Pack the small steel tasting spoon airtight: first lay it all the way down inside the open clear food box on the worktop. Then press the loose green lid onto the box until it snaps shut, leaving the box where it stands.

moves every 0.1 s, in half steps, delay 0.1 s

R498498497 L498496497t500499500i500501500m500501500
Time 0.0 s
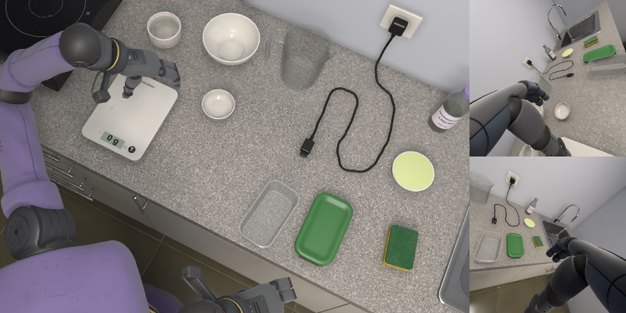C569 R517720268500600501595500531083t517489604i526592607m507592607e514691187 L467735374499600500405499470083t517511604i526408607m507408607e391742375

L495508510500496500500t500489501i500512500m500512500
L490526530499488498500
L484548554498478497500t500485501i500511500m500511500
L479564574495470496500t500487500i500511500m500511500e462538481
L475572586495466496500t500487500i500512500m500512500e467544480
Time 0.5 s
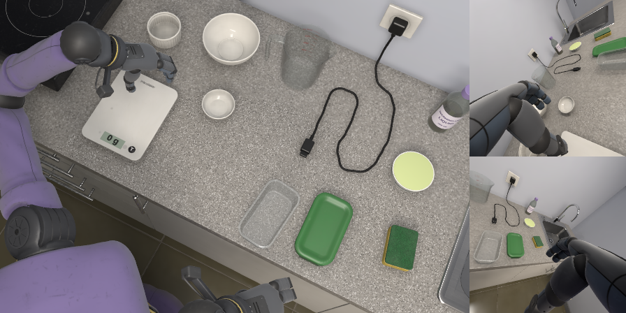C569 R517720268500600501595500531083t517489604i526592607m507592607e514691187 L465743383501600498409500459061t517497606i526421607m507421607e387745373

L475578590495464496500t500487500i500512500m500512500e472542482
L475578590495464496500t500488500i500512500m500512500e472530482
L474580591495464496500t500490500i500512500m500512500e478532483
L473582594497464495500t500498499i500504499m500502499e484528486
L475580593497464495500t501487497i500510497m500505498
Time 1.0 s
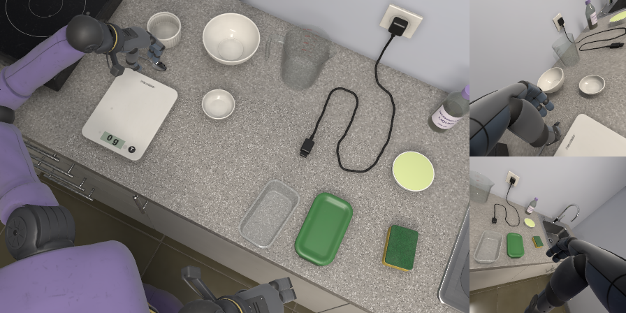C569 R517720268500600501595500531083t517489604i526592607m507592607e514691187 L459765408506600494427500432025t517480606i526439607m507439607e379755368

L476574587497466495500t500498499i500504499m500502499
L480564575497470495500t501489497i500511497m500506499
L485546556498476497500t499505501i500498501m500498501
L490528537499484498500t500495499i500504499m500501500
L493514519t499506502i500497501m500497501
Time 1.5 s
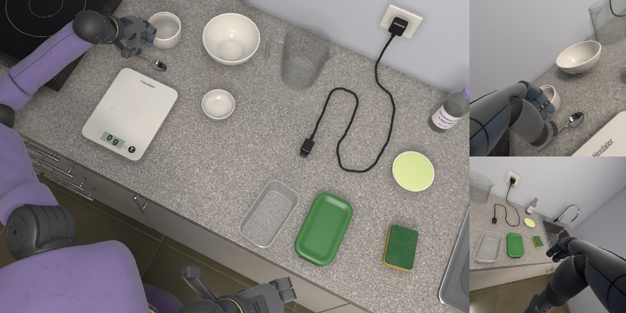C569 R517720268500600501595500531083t517489604i526592607m507592607e514691187 L454783428511599492447500415015t517474604i526444605m507444605e378758367

L496502505502498499500
Li500498501m500498501
Lt500502501
hold
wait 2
L499494494
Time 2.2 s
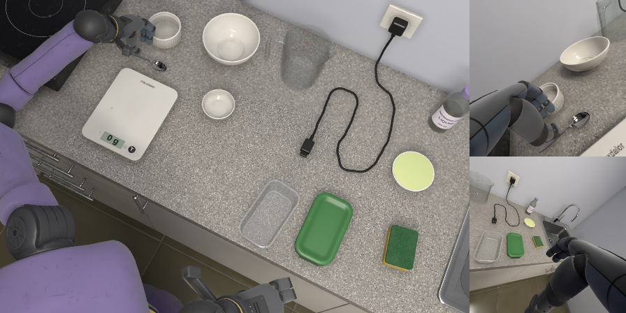C569 R517720268500600501595500531083t517489604i526592607m507592607e514691187 L454784430512599493449500414021t516478606i526442606m507442606e379758367

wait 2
L498496497
hold
L498498497498500501500t500499500
L501514497493500504500t501495499i500502500m500501500
L501534497488500507500t500499500i500501500
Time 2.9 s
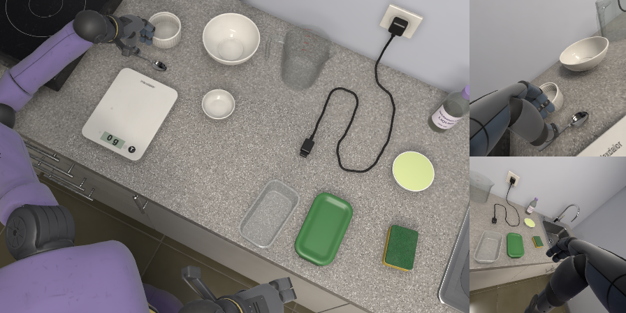C569 R517720268500600501595500531083t517489604i526592607m507592607e514691187 L454784429511599492449499414020t517478606i526442606m507442606e379758367

L501546497486500508500i500501500m500501500
L501544497488500507500t500501500
L501538497
L501532497498500501500
L498528497
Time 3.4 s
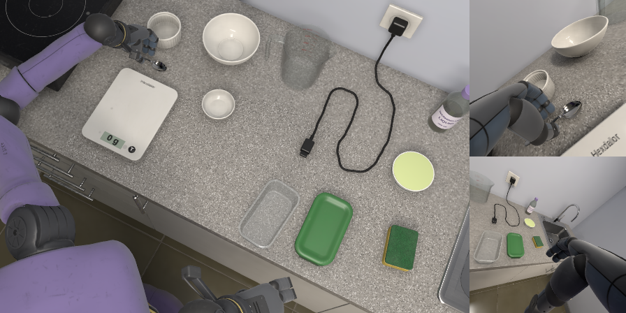C569 R517720268500600500595500531083t517489604i526592607m507592607e514691187 L454796429506598483449488415018t517476605i526443606m507443606e381757369

L499522498e501494502
L499512498
L498506497
hold
Lm500498501
hold
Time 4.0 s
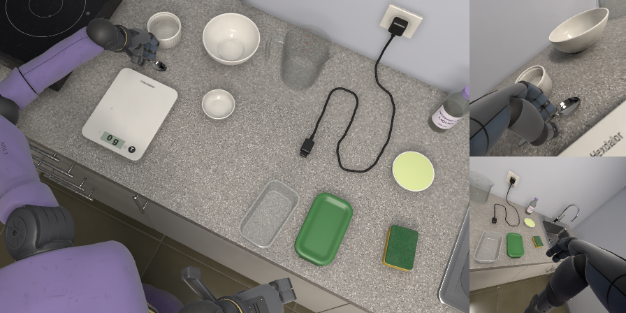C569 R517720267500600501595500531083t517489604i526592607m507592607e514691187 L454800429506598483449489415016t517476605i526445605m507445605e381757369

L498502497m500497502
L499500498t500496500i500502501m500502502
Li500503501m500503501
L499500498t500496500i500504501m500504501
Lt500496500i500504500m500504500
Lt500496500i500505500m500505500
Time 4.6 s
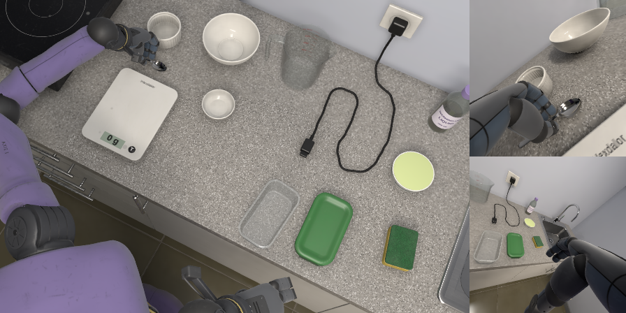C569 R517720268500600500595500531083t517489604i526592607m507592607e514691187 L455799429506598483449488415007t517472605i526449606m507449606e382756369

Lt500496500i500505500m500505500
Lt500496500i500505500m500505500
Lt500499500i500501500m500499500
Lt500496498i500501499m500500499
Lt500495498
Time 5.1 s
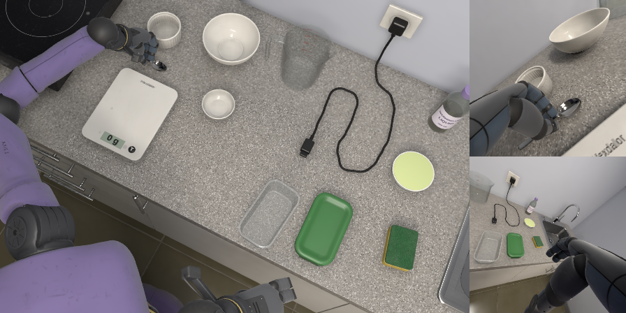C569 R517720268500600501595500531083t517489604i526592607m507592607e514691187 L455799429506598483449488415003t517471606i526452607m507452607e382756369

Lt500494498i500503499m500502499
Lm500502500
hold
L498496497
L498480497
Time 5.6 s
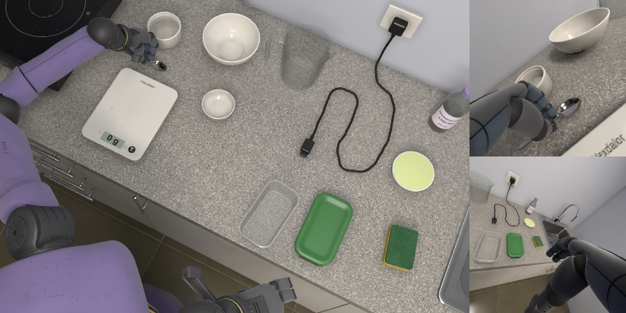C569 R517720268500600501595500531083t517489604i526592607m507592607e514691187 L454799429506598483449488415002t517470605i526452607m507452607e382756369

L498456497
L498436497
L498430497
L498442497
L498458497
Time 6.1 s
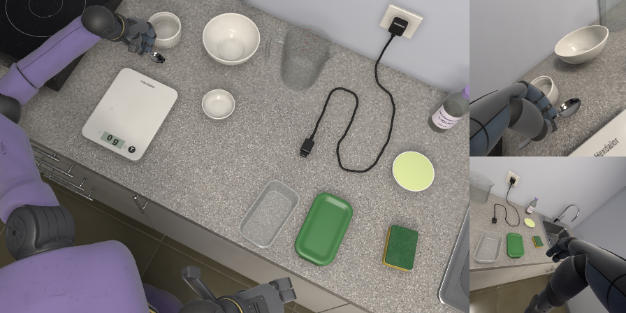C569 R517720268500600501595500531083t517489604i526592607m507592607e514691187 L454787429506598483449488415002t517470605i526452607m507452607e382756370

L499476498
hold
L498496497
hold
L500494496499502498500
L510484482499512498500
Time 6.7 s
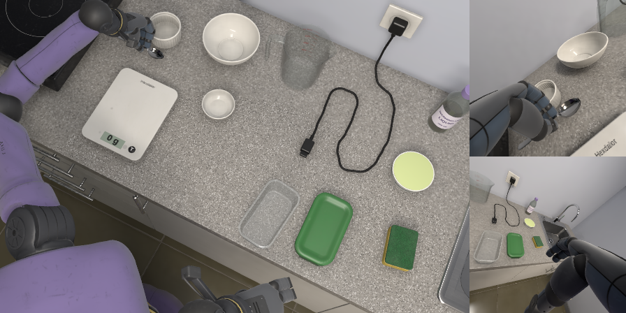C569 R517720268500600501595500531083t517489604i526592607m507592607e514691187 L454783429506598483449488415002t517470605i526452607m507452607e383755370

L523474465500526500500
L541466440502538499500
L554466420503546498500e509488506
L566474404505548497500e509486506
L572488395504546495500e514490508
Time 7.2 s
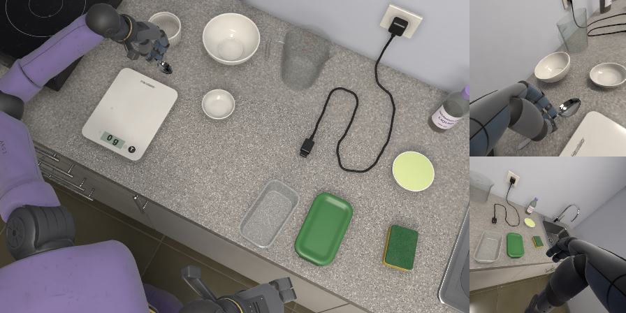C569 R517720268500600500595500531083t517489604i526592607m507592607e514691187 L464777415501598483426489434002t517470605i526452607m507452607e384754371

L575494389505546492500e517490508
L575496389505546492500e521484511
L575496389506544494500e528472516
L577498388506544494500
L576498386505546492500
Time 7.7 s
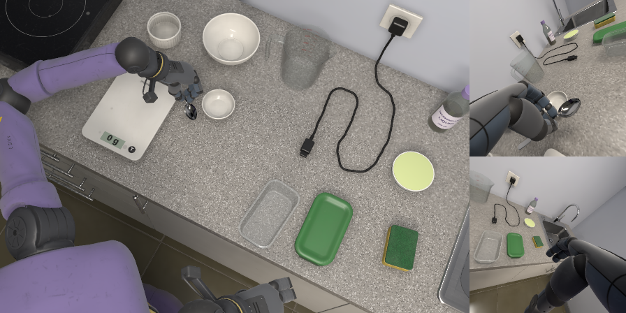C569 R517720268500600500595500531083t517489604i526592607m507592607e514691187 L484777386500599488405496470002t517470605i526452607m507452607e389750374

L577496388505546492500
L577496388505544492500
L575496389505544492500
L574496387505546492500
L576496386505546492500
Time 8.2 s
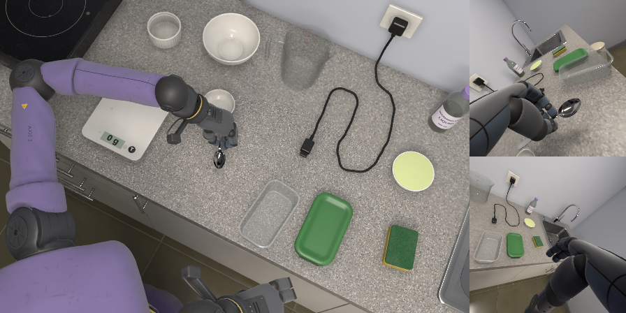C569 R517720268500600500595500531083t517489604i526592607m507592607e514691187 L505777357502600492401503511002t517470605i526452607m507452607e406738378

L575498389505544492500t501496499i500504498m500503499
L573498390505544492500e613438478
L567496398506540494500
L557494416506534494500
L539498441502524496500e561480477
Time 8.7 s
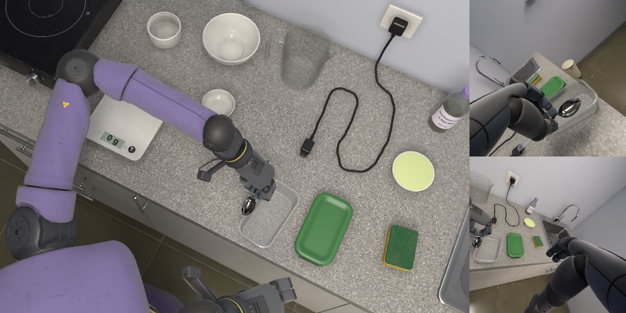C569 R517720268500600501595500531083t517489604i526592607m507592607e514691187 L524777329504600496413506549002t517470606i526453607m507453607e434722375

L522498463501514497500e540480481
L509494480501506497500
hold
hold
hold
hold
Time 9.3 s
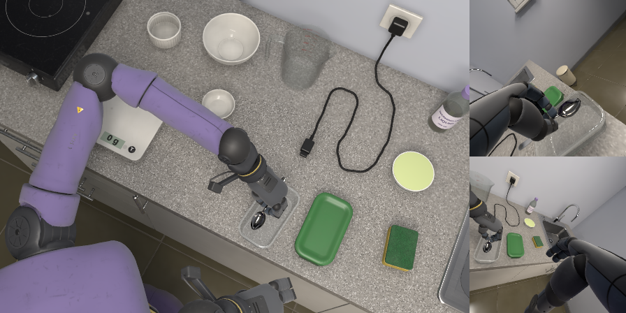C569 R517720268500600500595500531083t517489604i526592607m507592607e514691187 L529777322506600496418507557002t517470606i526453607m507453607e443718370

hold
L497498499
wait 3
L498516492509500495500
L498534485516500488500
L497540480519500486500
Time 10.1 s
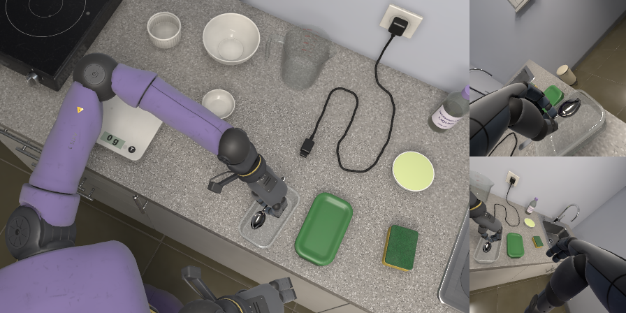C569 R517720268500600500595500531083t517489604i526592607m507592607e514691187 L528780322508600500418507557002t517470606i526453607m507453607e444717370

L496538482519500486500
L494540483519500489500e526484482
L494536483517500490500e524502490
L493532485514500489500e520516497
L493530488511500491500e513530506
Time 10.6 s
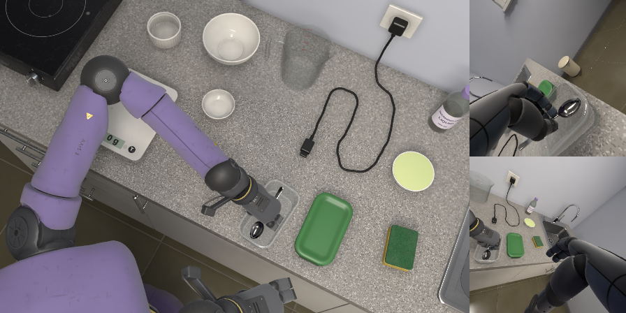C569 R517720267500600501595500531083t517489604i526592607m507592607e514691187 L528790319518597515419506558002t517470606i526453607m507453607e449714367

L495520491507500493500t500497499i500502499m500501499e510528505
L498508497505500497500t500499500i500501500m500501500
Lt500502500i500498500m500498500
Lt500503500i500497500m500497500
hold
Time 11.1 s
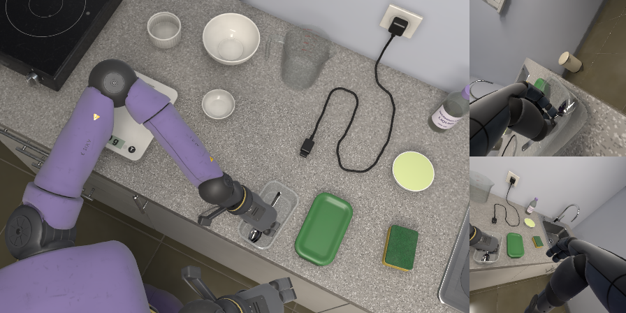C569 R517720268500600501595500531083t517489604i526592607m507592607e514691187 L527794317523595521420507559004t517471606i526452607m507452607e451719367

hold
Li500498500
Lt500504500i500497500
hold
Lt500505501i500496501
Lt500506501
Lt499507501
Li500495501
L498486497t499508501
L498464497i500494501
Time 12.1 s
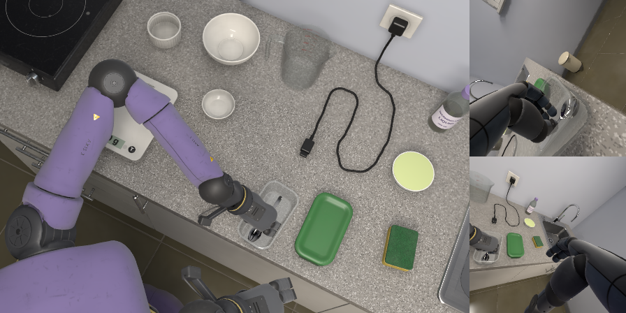C569 R517720268500600501595500531083t517489604i526592607m507592607e514691187 L527794318523595521420506559004t518471605i526451606m507451606e451718367

L499446498498500501500t499513501i500487501m500492501
L502442499496500505500t500507500i500491500m500494500
L509448499492500510500t500507500i500489500m500490500e497458480
L516462500488498514500t500515500i500481500m500484500e506480487
L521474499483498518500t500516500i500480500m500483500e514506496
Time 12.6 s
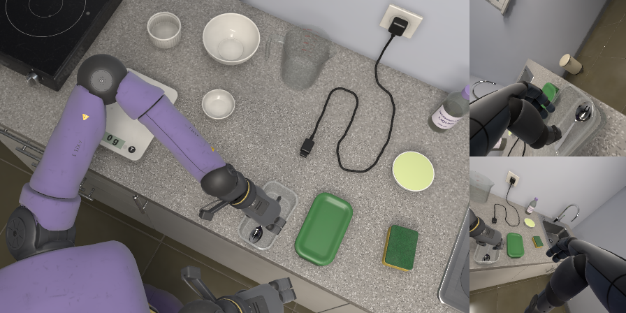C569 R517720267500600501595500531083t517489604i526592607m507592607e514691187 L528783318519597518419505559027t517483606i526441607m507441607e448709364

L525478499482498520500t500500499i500497499m500497499e520522502
L548482499480494521500t500506499i500493499m500493499e544536495
L575488496481492519500t500515499i500483500m500483500e565538479
L596500496487490510500t500519499i500480500m500482500e579538464
L602508494495488503500m500486499e578546459
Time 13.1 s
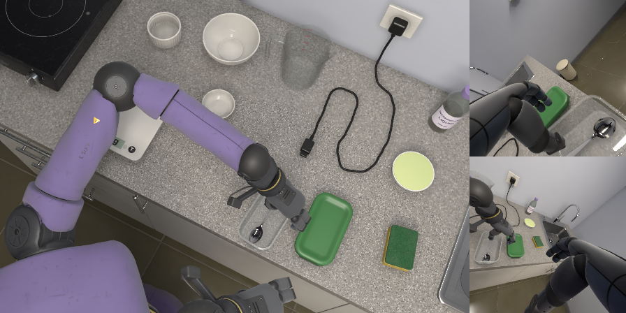C569 R517720268500600500595500531083t517489604i526592607m507592607e514691187 L540778318502600502416500555060t516498606i526422607m507422607e457714362

Re501500502 L580508496500490500500m500494499e562566474
L539504499501494497500e531556493
L511502503e513530499
Lt500501500e503512501
hold
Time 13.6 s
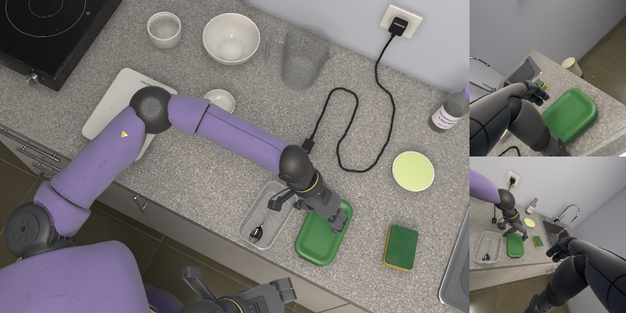C569 R517720268500600501595500531083t517489604i526592607m507592607e514691187 L557780317500600500413500549083t517510604i526408607m507408607e469725357

hold
hold
Lt500501500i500499500
Lt500505498i500494497m500494497
Lt498512493i500487492m500488493
Lt500516489i500483488m500484489
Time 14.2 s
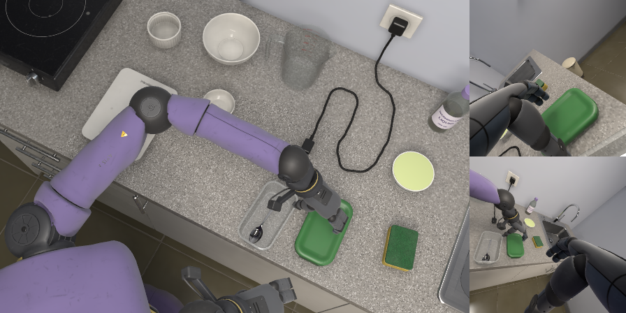C569 R517720267500600501595500531083t517489604i526592607m507592607e514691187 L557780317501600500413501549083t517512604i526407606m507407606e469726357

Lt500515488i500485488
Lt501509492i500490492m500490492
Lt501504496
Lt501502498
hold
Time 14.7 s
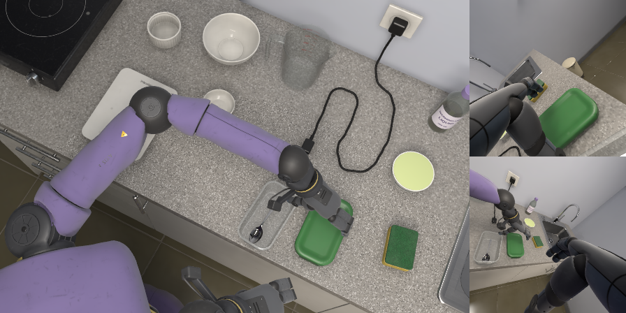C569 R517720267500600501595500531083t517489604i526592607m507592607e514691187 L557780317501600500413501549083t517530591i526388593m507388593e469726357

L498496497
R499502498e508512505 L498494497
R499510498e513524506 Le504506500
R499518498e516532507 L497496499e503512501
R499522498e517536508 Le504514502
R499526498e517540508 Le504518502
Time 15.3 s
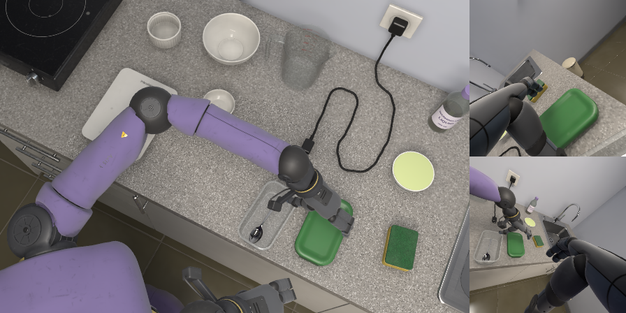C569 R517723268500600501595500531083t517489604i526592607m507592607e516695188 L557780317501600500413501549083t517531590i526387592m507387592e469727357

R499530498e517544508 L496494498e505520504
R499534498e518546510 Le505524504
R499536498e520548509 Le505524504
R497540499e520550509 Le507524503
R497540499e520550509 Le508526505
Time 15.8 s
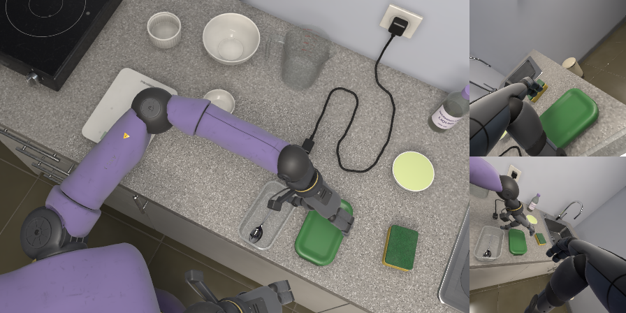C569 R517733268500600501595500531083t517489604i526592607m507592607e521709191 L557780317501600500413501549083t517531590i526387592m507387592e469733359

R498540497e520550509 Le508528505
R498538497e520550509 Le508528505
R496536498e520548509 Le509528504
R496532498e518544510 L498498497e508526502
R496528498e517538508 Le508522502
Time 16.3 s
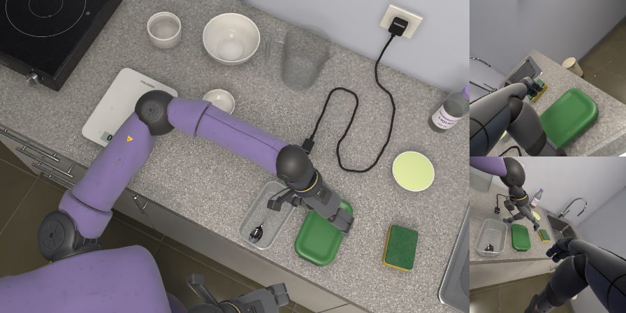C569 R517743268500600500595500531083t517489604i526592607m507592607e525719193 L557780317501600500413501549083t517531590i526387592m507387592e470738361

R496524498e514534508 Le510520501
R496518498e513528506 Le509516499
R496514498e510524505 L497502499e509514499
R496506498e508516505 L499498498500500500500e506508499
Re507510503 Le507508496
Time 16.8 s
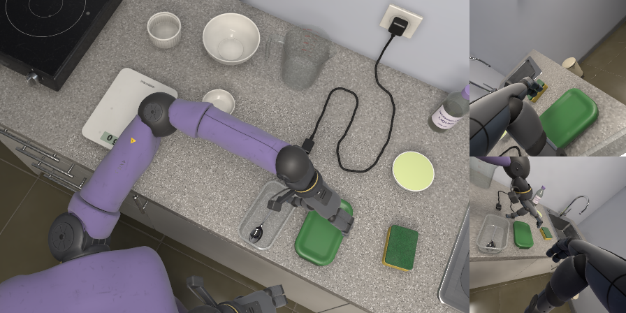C569 R517750268500600500595500531083t517489604i526592607m507592607e528727195 L557780317501600500413501549083t517531590i526387592m507387592e471743362

hold
hold
hold
E500541
hold
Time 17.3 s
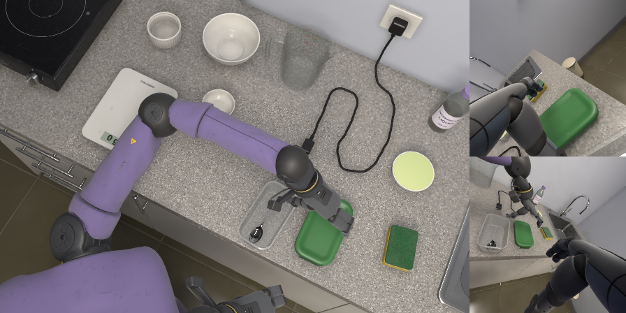C569 R517750268500600500595500531083t517489604i526592607m507592607e528727195 L557780317501600500413501549083t517531590i526387592m507387592e471743362

hold
hold
hold
hold
L514508489499498498500t500498502i500501501m500501501
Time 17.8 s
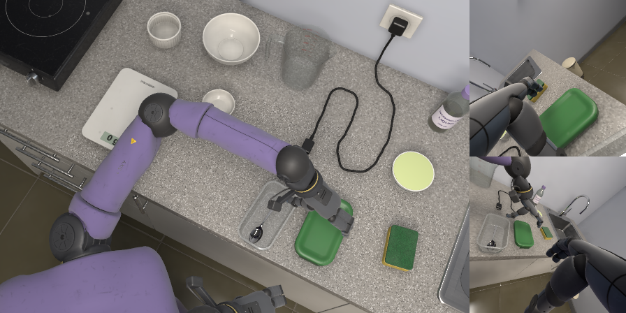C569 R517750268500600500595500531083t517489604i526592607m507592607e528727195 L557780317501600500413500549083t517531590i526387592m507387592e471743362

L532522480499496498500t500497502i500503501
L535544481499496498500t500498502i500505504m500505504
L527558486499496498500t500497503i500505504m500505504
L512560493i500504504m500504504
L502552496t500498503i500504504m500504504
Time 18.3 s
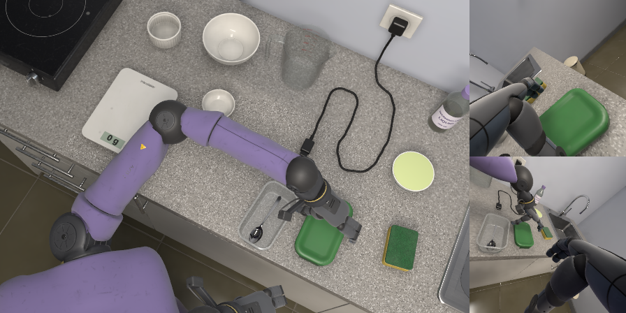C569 R517750267500600500595500531083t517489604i526592607m507592607e528727195 L564789314501600499411502547083t517528593i526391595m507391595e476746359

L498540497t500498502
L496532498t500498501
L497518499t500498501i500503501m500502501
Lt500497501i500505501m500503500
Lt499499501i500501500m500501500
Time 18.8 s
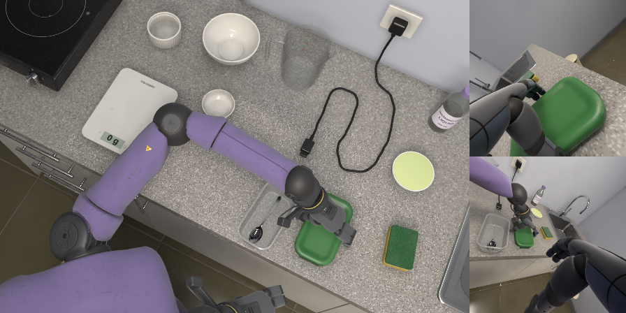C569 R517750268500600500595500531083t517489604i526592607m507592607e528727195 L564800314502600499411502546083t517525596i526395599m507395599e477749360

Li500502501m500501501
Lt500495502i500505502m500502501
Lt500490505i500510503m500505502
Lt500501500i500503503m500503503
Lt500498502i500502502m500502502
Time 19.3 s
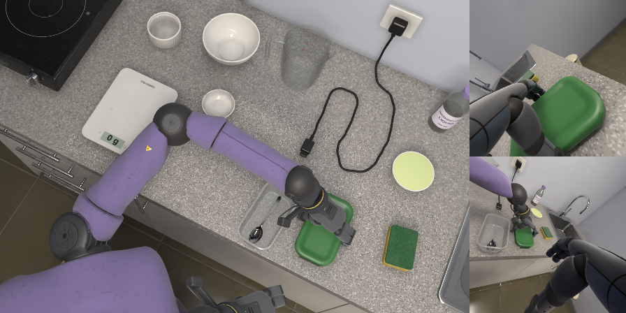C569 R517750268500600500595500531083t517489604i526592607m507592607e528727195 L564800314502600499411502546083t517518600i526402602m507402602e477749360

Lt500502500i500501502m500501502
Lt500502499i500504503m500504503
hold
Li500505503m500505503
Lt500496502i500503500m500501500
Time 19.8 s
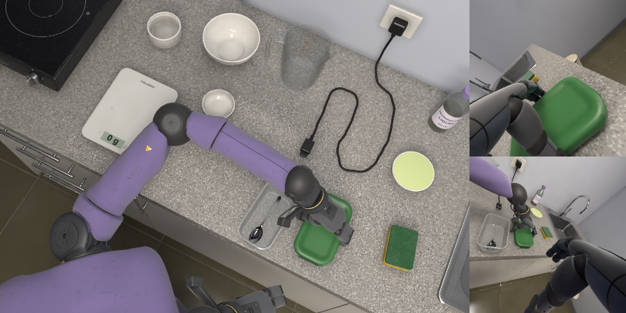C569 R517750267500600500595500531083t517489604i526592607m507592607e528727195 L564800314502600499411502546083t517522599i526405605m507405605e477749360

Lt500488505i500507501m500503500
Lt500482506i500512501m500505500
Lt500484505i500513502m500506501
Lt500485504i500516502m500509502
Li500516503
hold
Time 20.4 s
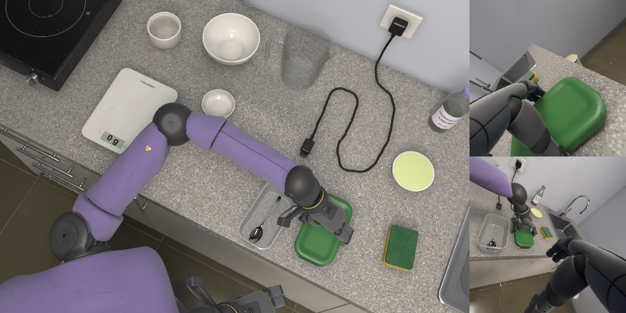C569 R517750268500600500595500531083t517489604i526592607m507592607e528727195 L564799314502600499411502546083t518515602i526406605m507406605e477749360

Lt499488503i500517503m500510502
L499496498
L499482498
L498464497
L498450497
L496446498t498489503e500490493
L497456499e503498498
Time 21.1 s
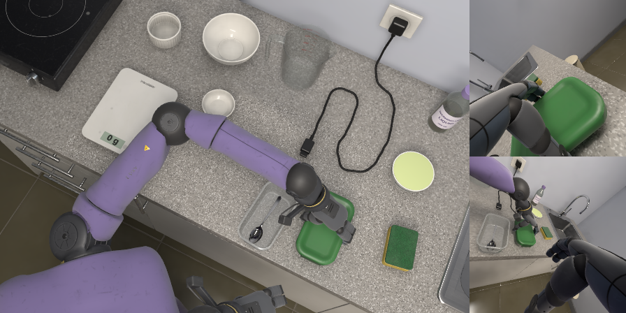C569 R517750267500600500595500531083t517489604i526592607m507592607e528727195 L564792314502600499411502546083t518515602i526406605m507406605e477746359

L499470498e505502497
L499484498e505504497
Le503502498
hold
hold
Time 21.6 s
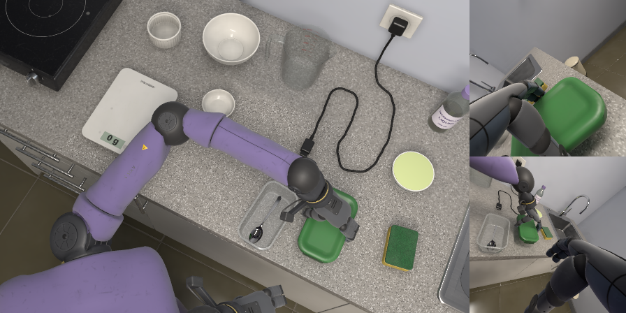C569 R517750268500600500595500531083t517489604i526592607m507592607e528727195 L564787314502600499411502546083t517515602i526406605m507406605e477746359

hold
Lt498489503
L489484497
L474464499499502498500
L448452503501506497500
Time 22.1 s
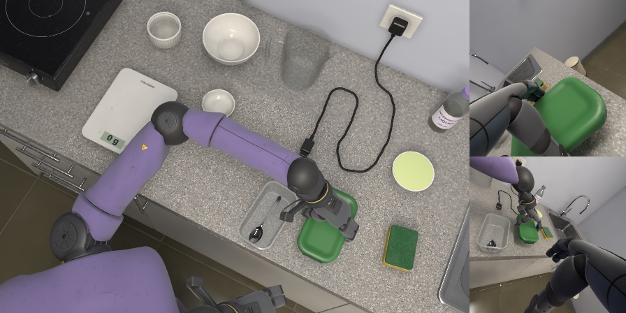C569 R517750268500600500595500531083t517489604i526592607m507592607e528727195 L563786314502600499411502546083t517516602i526406605m507406605e476746359

L420454507502510499500t498490502m500511502
L405466509500512500500e439500542
L405484509499514503500e441510541
L420498507499512503500e450514533
L443500502501508502500i500518503e466510521
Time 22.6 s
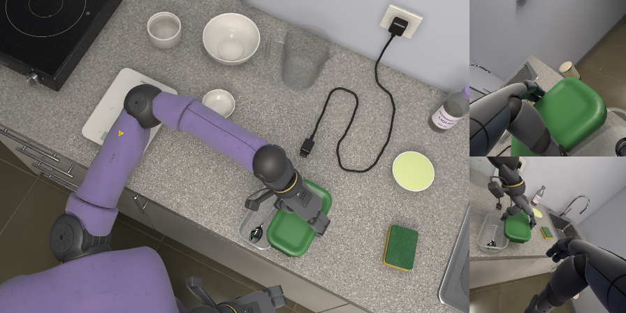C569 R517750268500600500595500531083t517489604i526592607m507592607e528727195 L544778316503600499416503554083t517515602i526406605m507406605e461743368

L468500501501506502500
L486498499
L495498499
hold
hold
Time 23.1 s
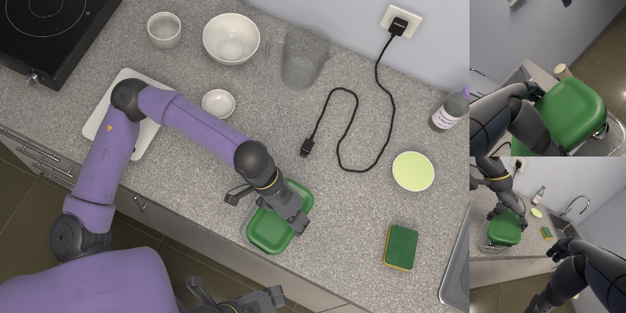C569 R517750268500600500595500531083t517489604i526592607m507592607e528727195 L536778317502600499418502558083t517515602i526406605m507406605e456745372

hold
L488506507495496503500
L478514518490492506500
L478518518489494509500
L486516511493498507500
L493516504495500503500i500519503m500512503
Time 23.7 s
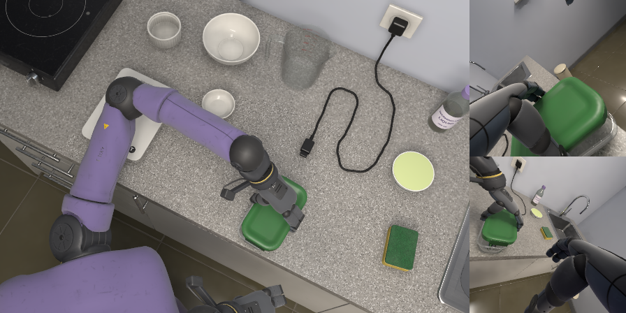C569 R517750268500600500595500531083t517489604i526592607m507592607e528727195 L532781319498600493416502555083t517515602i526406605m507406605e452747374

L495514499
L493508493
L492504486503500501500
L494504487513500502500
L498506489523500503500
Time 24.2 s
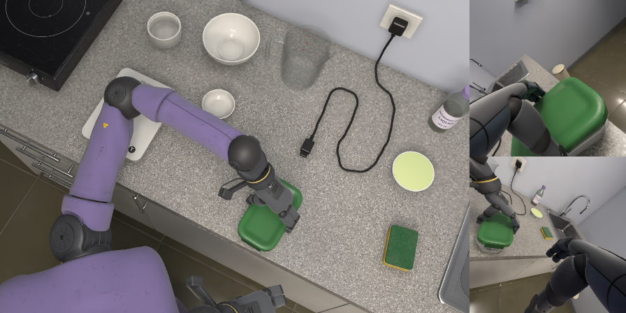C569 R517750268500600500595500531083t517489604i526592607m507592607e528727195 L531784319496600491416501555083t517515602i526406606m507406606e451749375

L500508493520500506500
L500508496512500509500
L492506502
L485502507
L487500506497500495500
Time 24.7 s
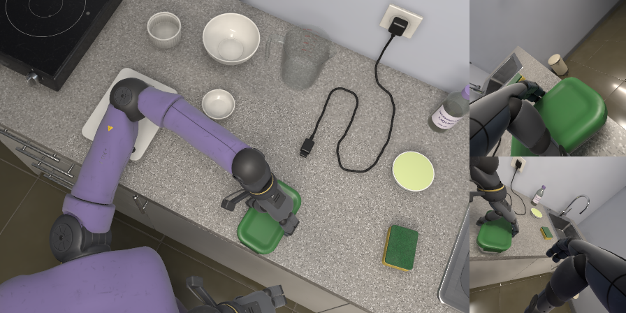C569 R517750268500600500595500531083t517489604i526592607m507592607e528727195 L530787319491599505417490554083t517515602i526406606m507406606e455745372

L492502502493500488500
L496506500492500486500
L496510500493500488500
L497508499496500493500
hold
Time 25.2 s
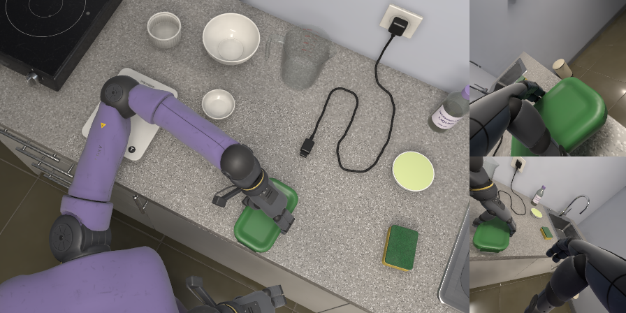C569 R517750268500600500595500531083t517489604i526592607m507592607e528727195 L529789320501600498416502555083t517515602i526406606m507406606e448749376

hold
L499508498t499488503i500522502m500514502
L499514498t499486503i500524502m500515502
L499518498e507514503
L499520498
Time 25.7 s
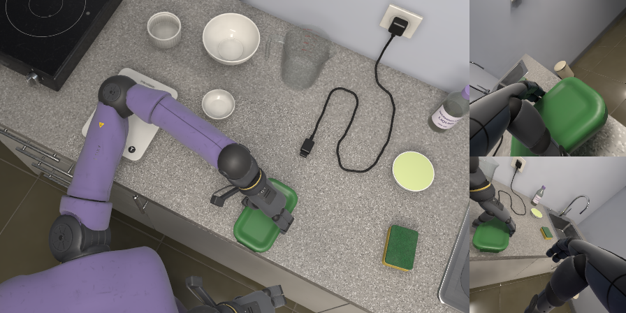C569 R517750268500600500595500531083t517489604i526592607m507592607e528727195 L529789320502600498416503555083t517516602i526407606m507407606e448750376

L499520498
L499518498t500477505i500518502m500509502
L499508498
L499498498
L499490498
L498484497
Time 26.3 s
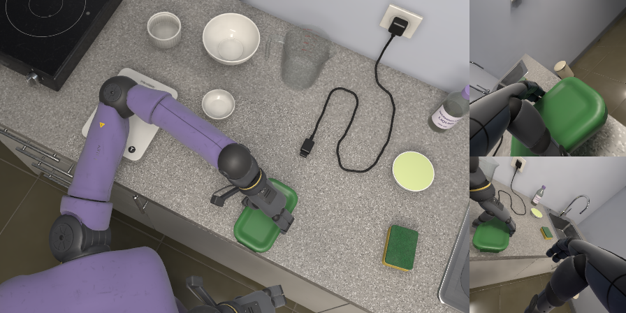C569 R517750268500600500595500531083t517489604i526592607m507592607e529728195 L529789320502600498416503555083t517515602i526407605m507407605e449751376

hold
L496490498
Lt499480504i500521502m500512502
hold
L501496497
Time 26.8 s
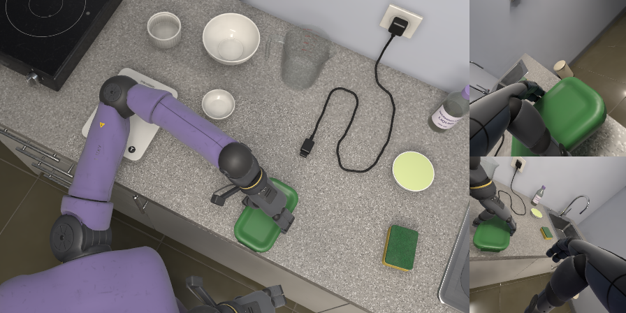C569 R517750268500600500595500531083t517489604i526592607m507592607e528727195 L529787320501600498416502555083t517514603i526405605m507405605e449750376

L503502498
L506508499t499485503i500516502m500509502
L506506499t500495501i500506501m500503501
Lt500502499i500499500m500499500
Lt500505498i500498499m500498499
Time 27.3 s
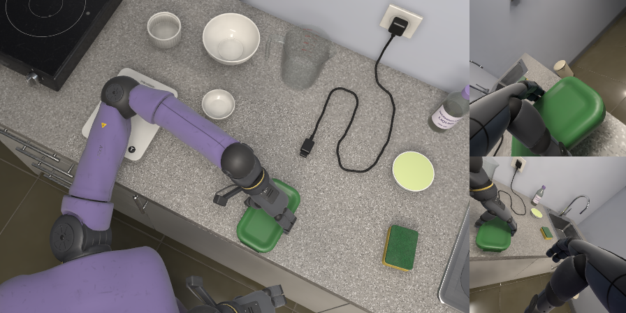C569 R517750268500600500595500531083t517489604i526592607m507592607e528727195 L530789320501600498416502555083t518513603i526403605m507403605e450750376

Lt499506496i500497497m500497497
Lt503511493i500491493m500493494
Lt499509494m500492494
Lt498505496i500495496m500495496
Lt498500499
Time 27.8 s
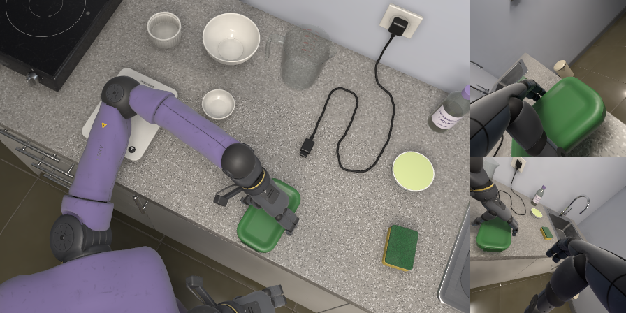C569 R517750268500600500595500531083t517489604i526592607m507592607e528727195 L530789320501600498416502555083t519525597i526396599m507396599e450750376

hold
L499494498
L496474498
L495448499
L491426501
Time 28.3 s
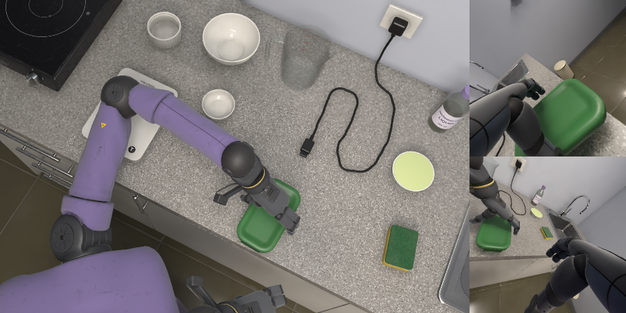C569 R517750268500600500595500531083t517489604i526592607m507592607e528727195 L530785320501600498416502555083t517525596i526394598m507394598e449749376

L488414503
L484414505e499482494
L482420509e497484495
L484442508
L488458503
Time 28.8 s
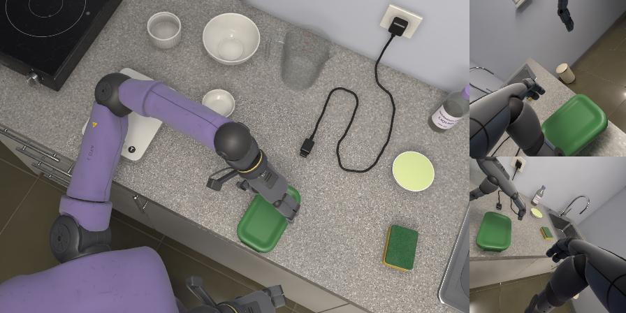C569 R517750268500600500595500531083t517489604i526592607m507592607e528727195 L526764322501600498416502555083t517525596i526394598m507394598e447742374

L494478501
hold
L498498497
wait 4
L500498496
hold
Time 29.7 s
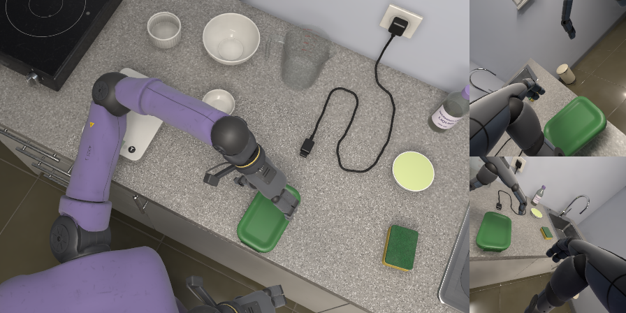C569 R517750268500600500595500531083t517489604i526592607m507592607e528727195 L526761323501600498416502555083t517525596i526394598m507394598e447741373

hold
hold
hold
hold
hold
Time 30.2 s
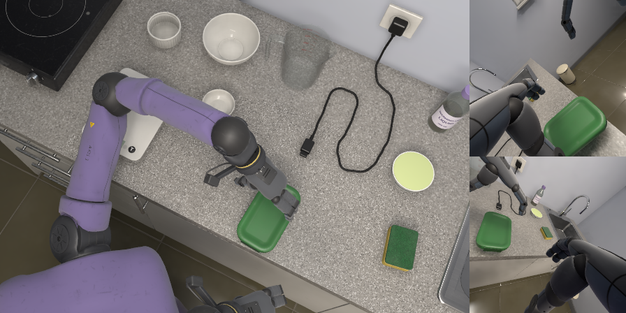C569 R517750268500600500595500531083t517489604i526592607m507592607e528727195 L526761323501600498416502555083t517525596i526394598m507394598e447741373

hold
hold
hold
hold
hold
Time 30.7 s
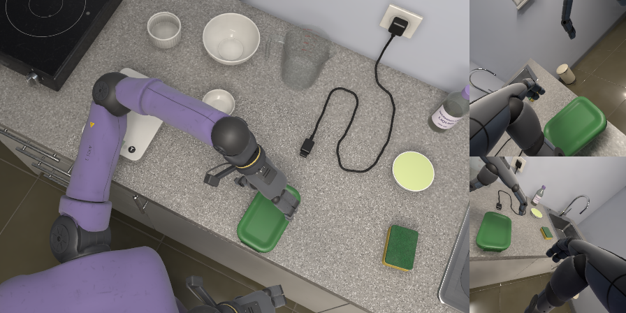C569 R517750268500600500595500531083t517489604i526592607m507592607e528727195 L526761323501600498416502555083t517525596i526394598m507394598e447741373

done
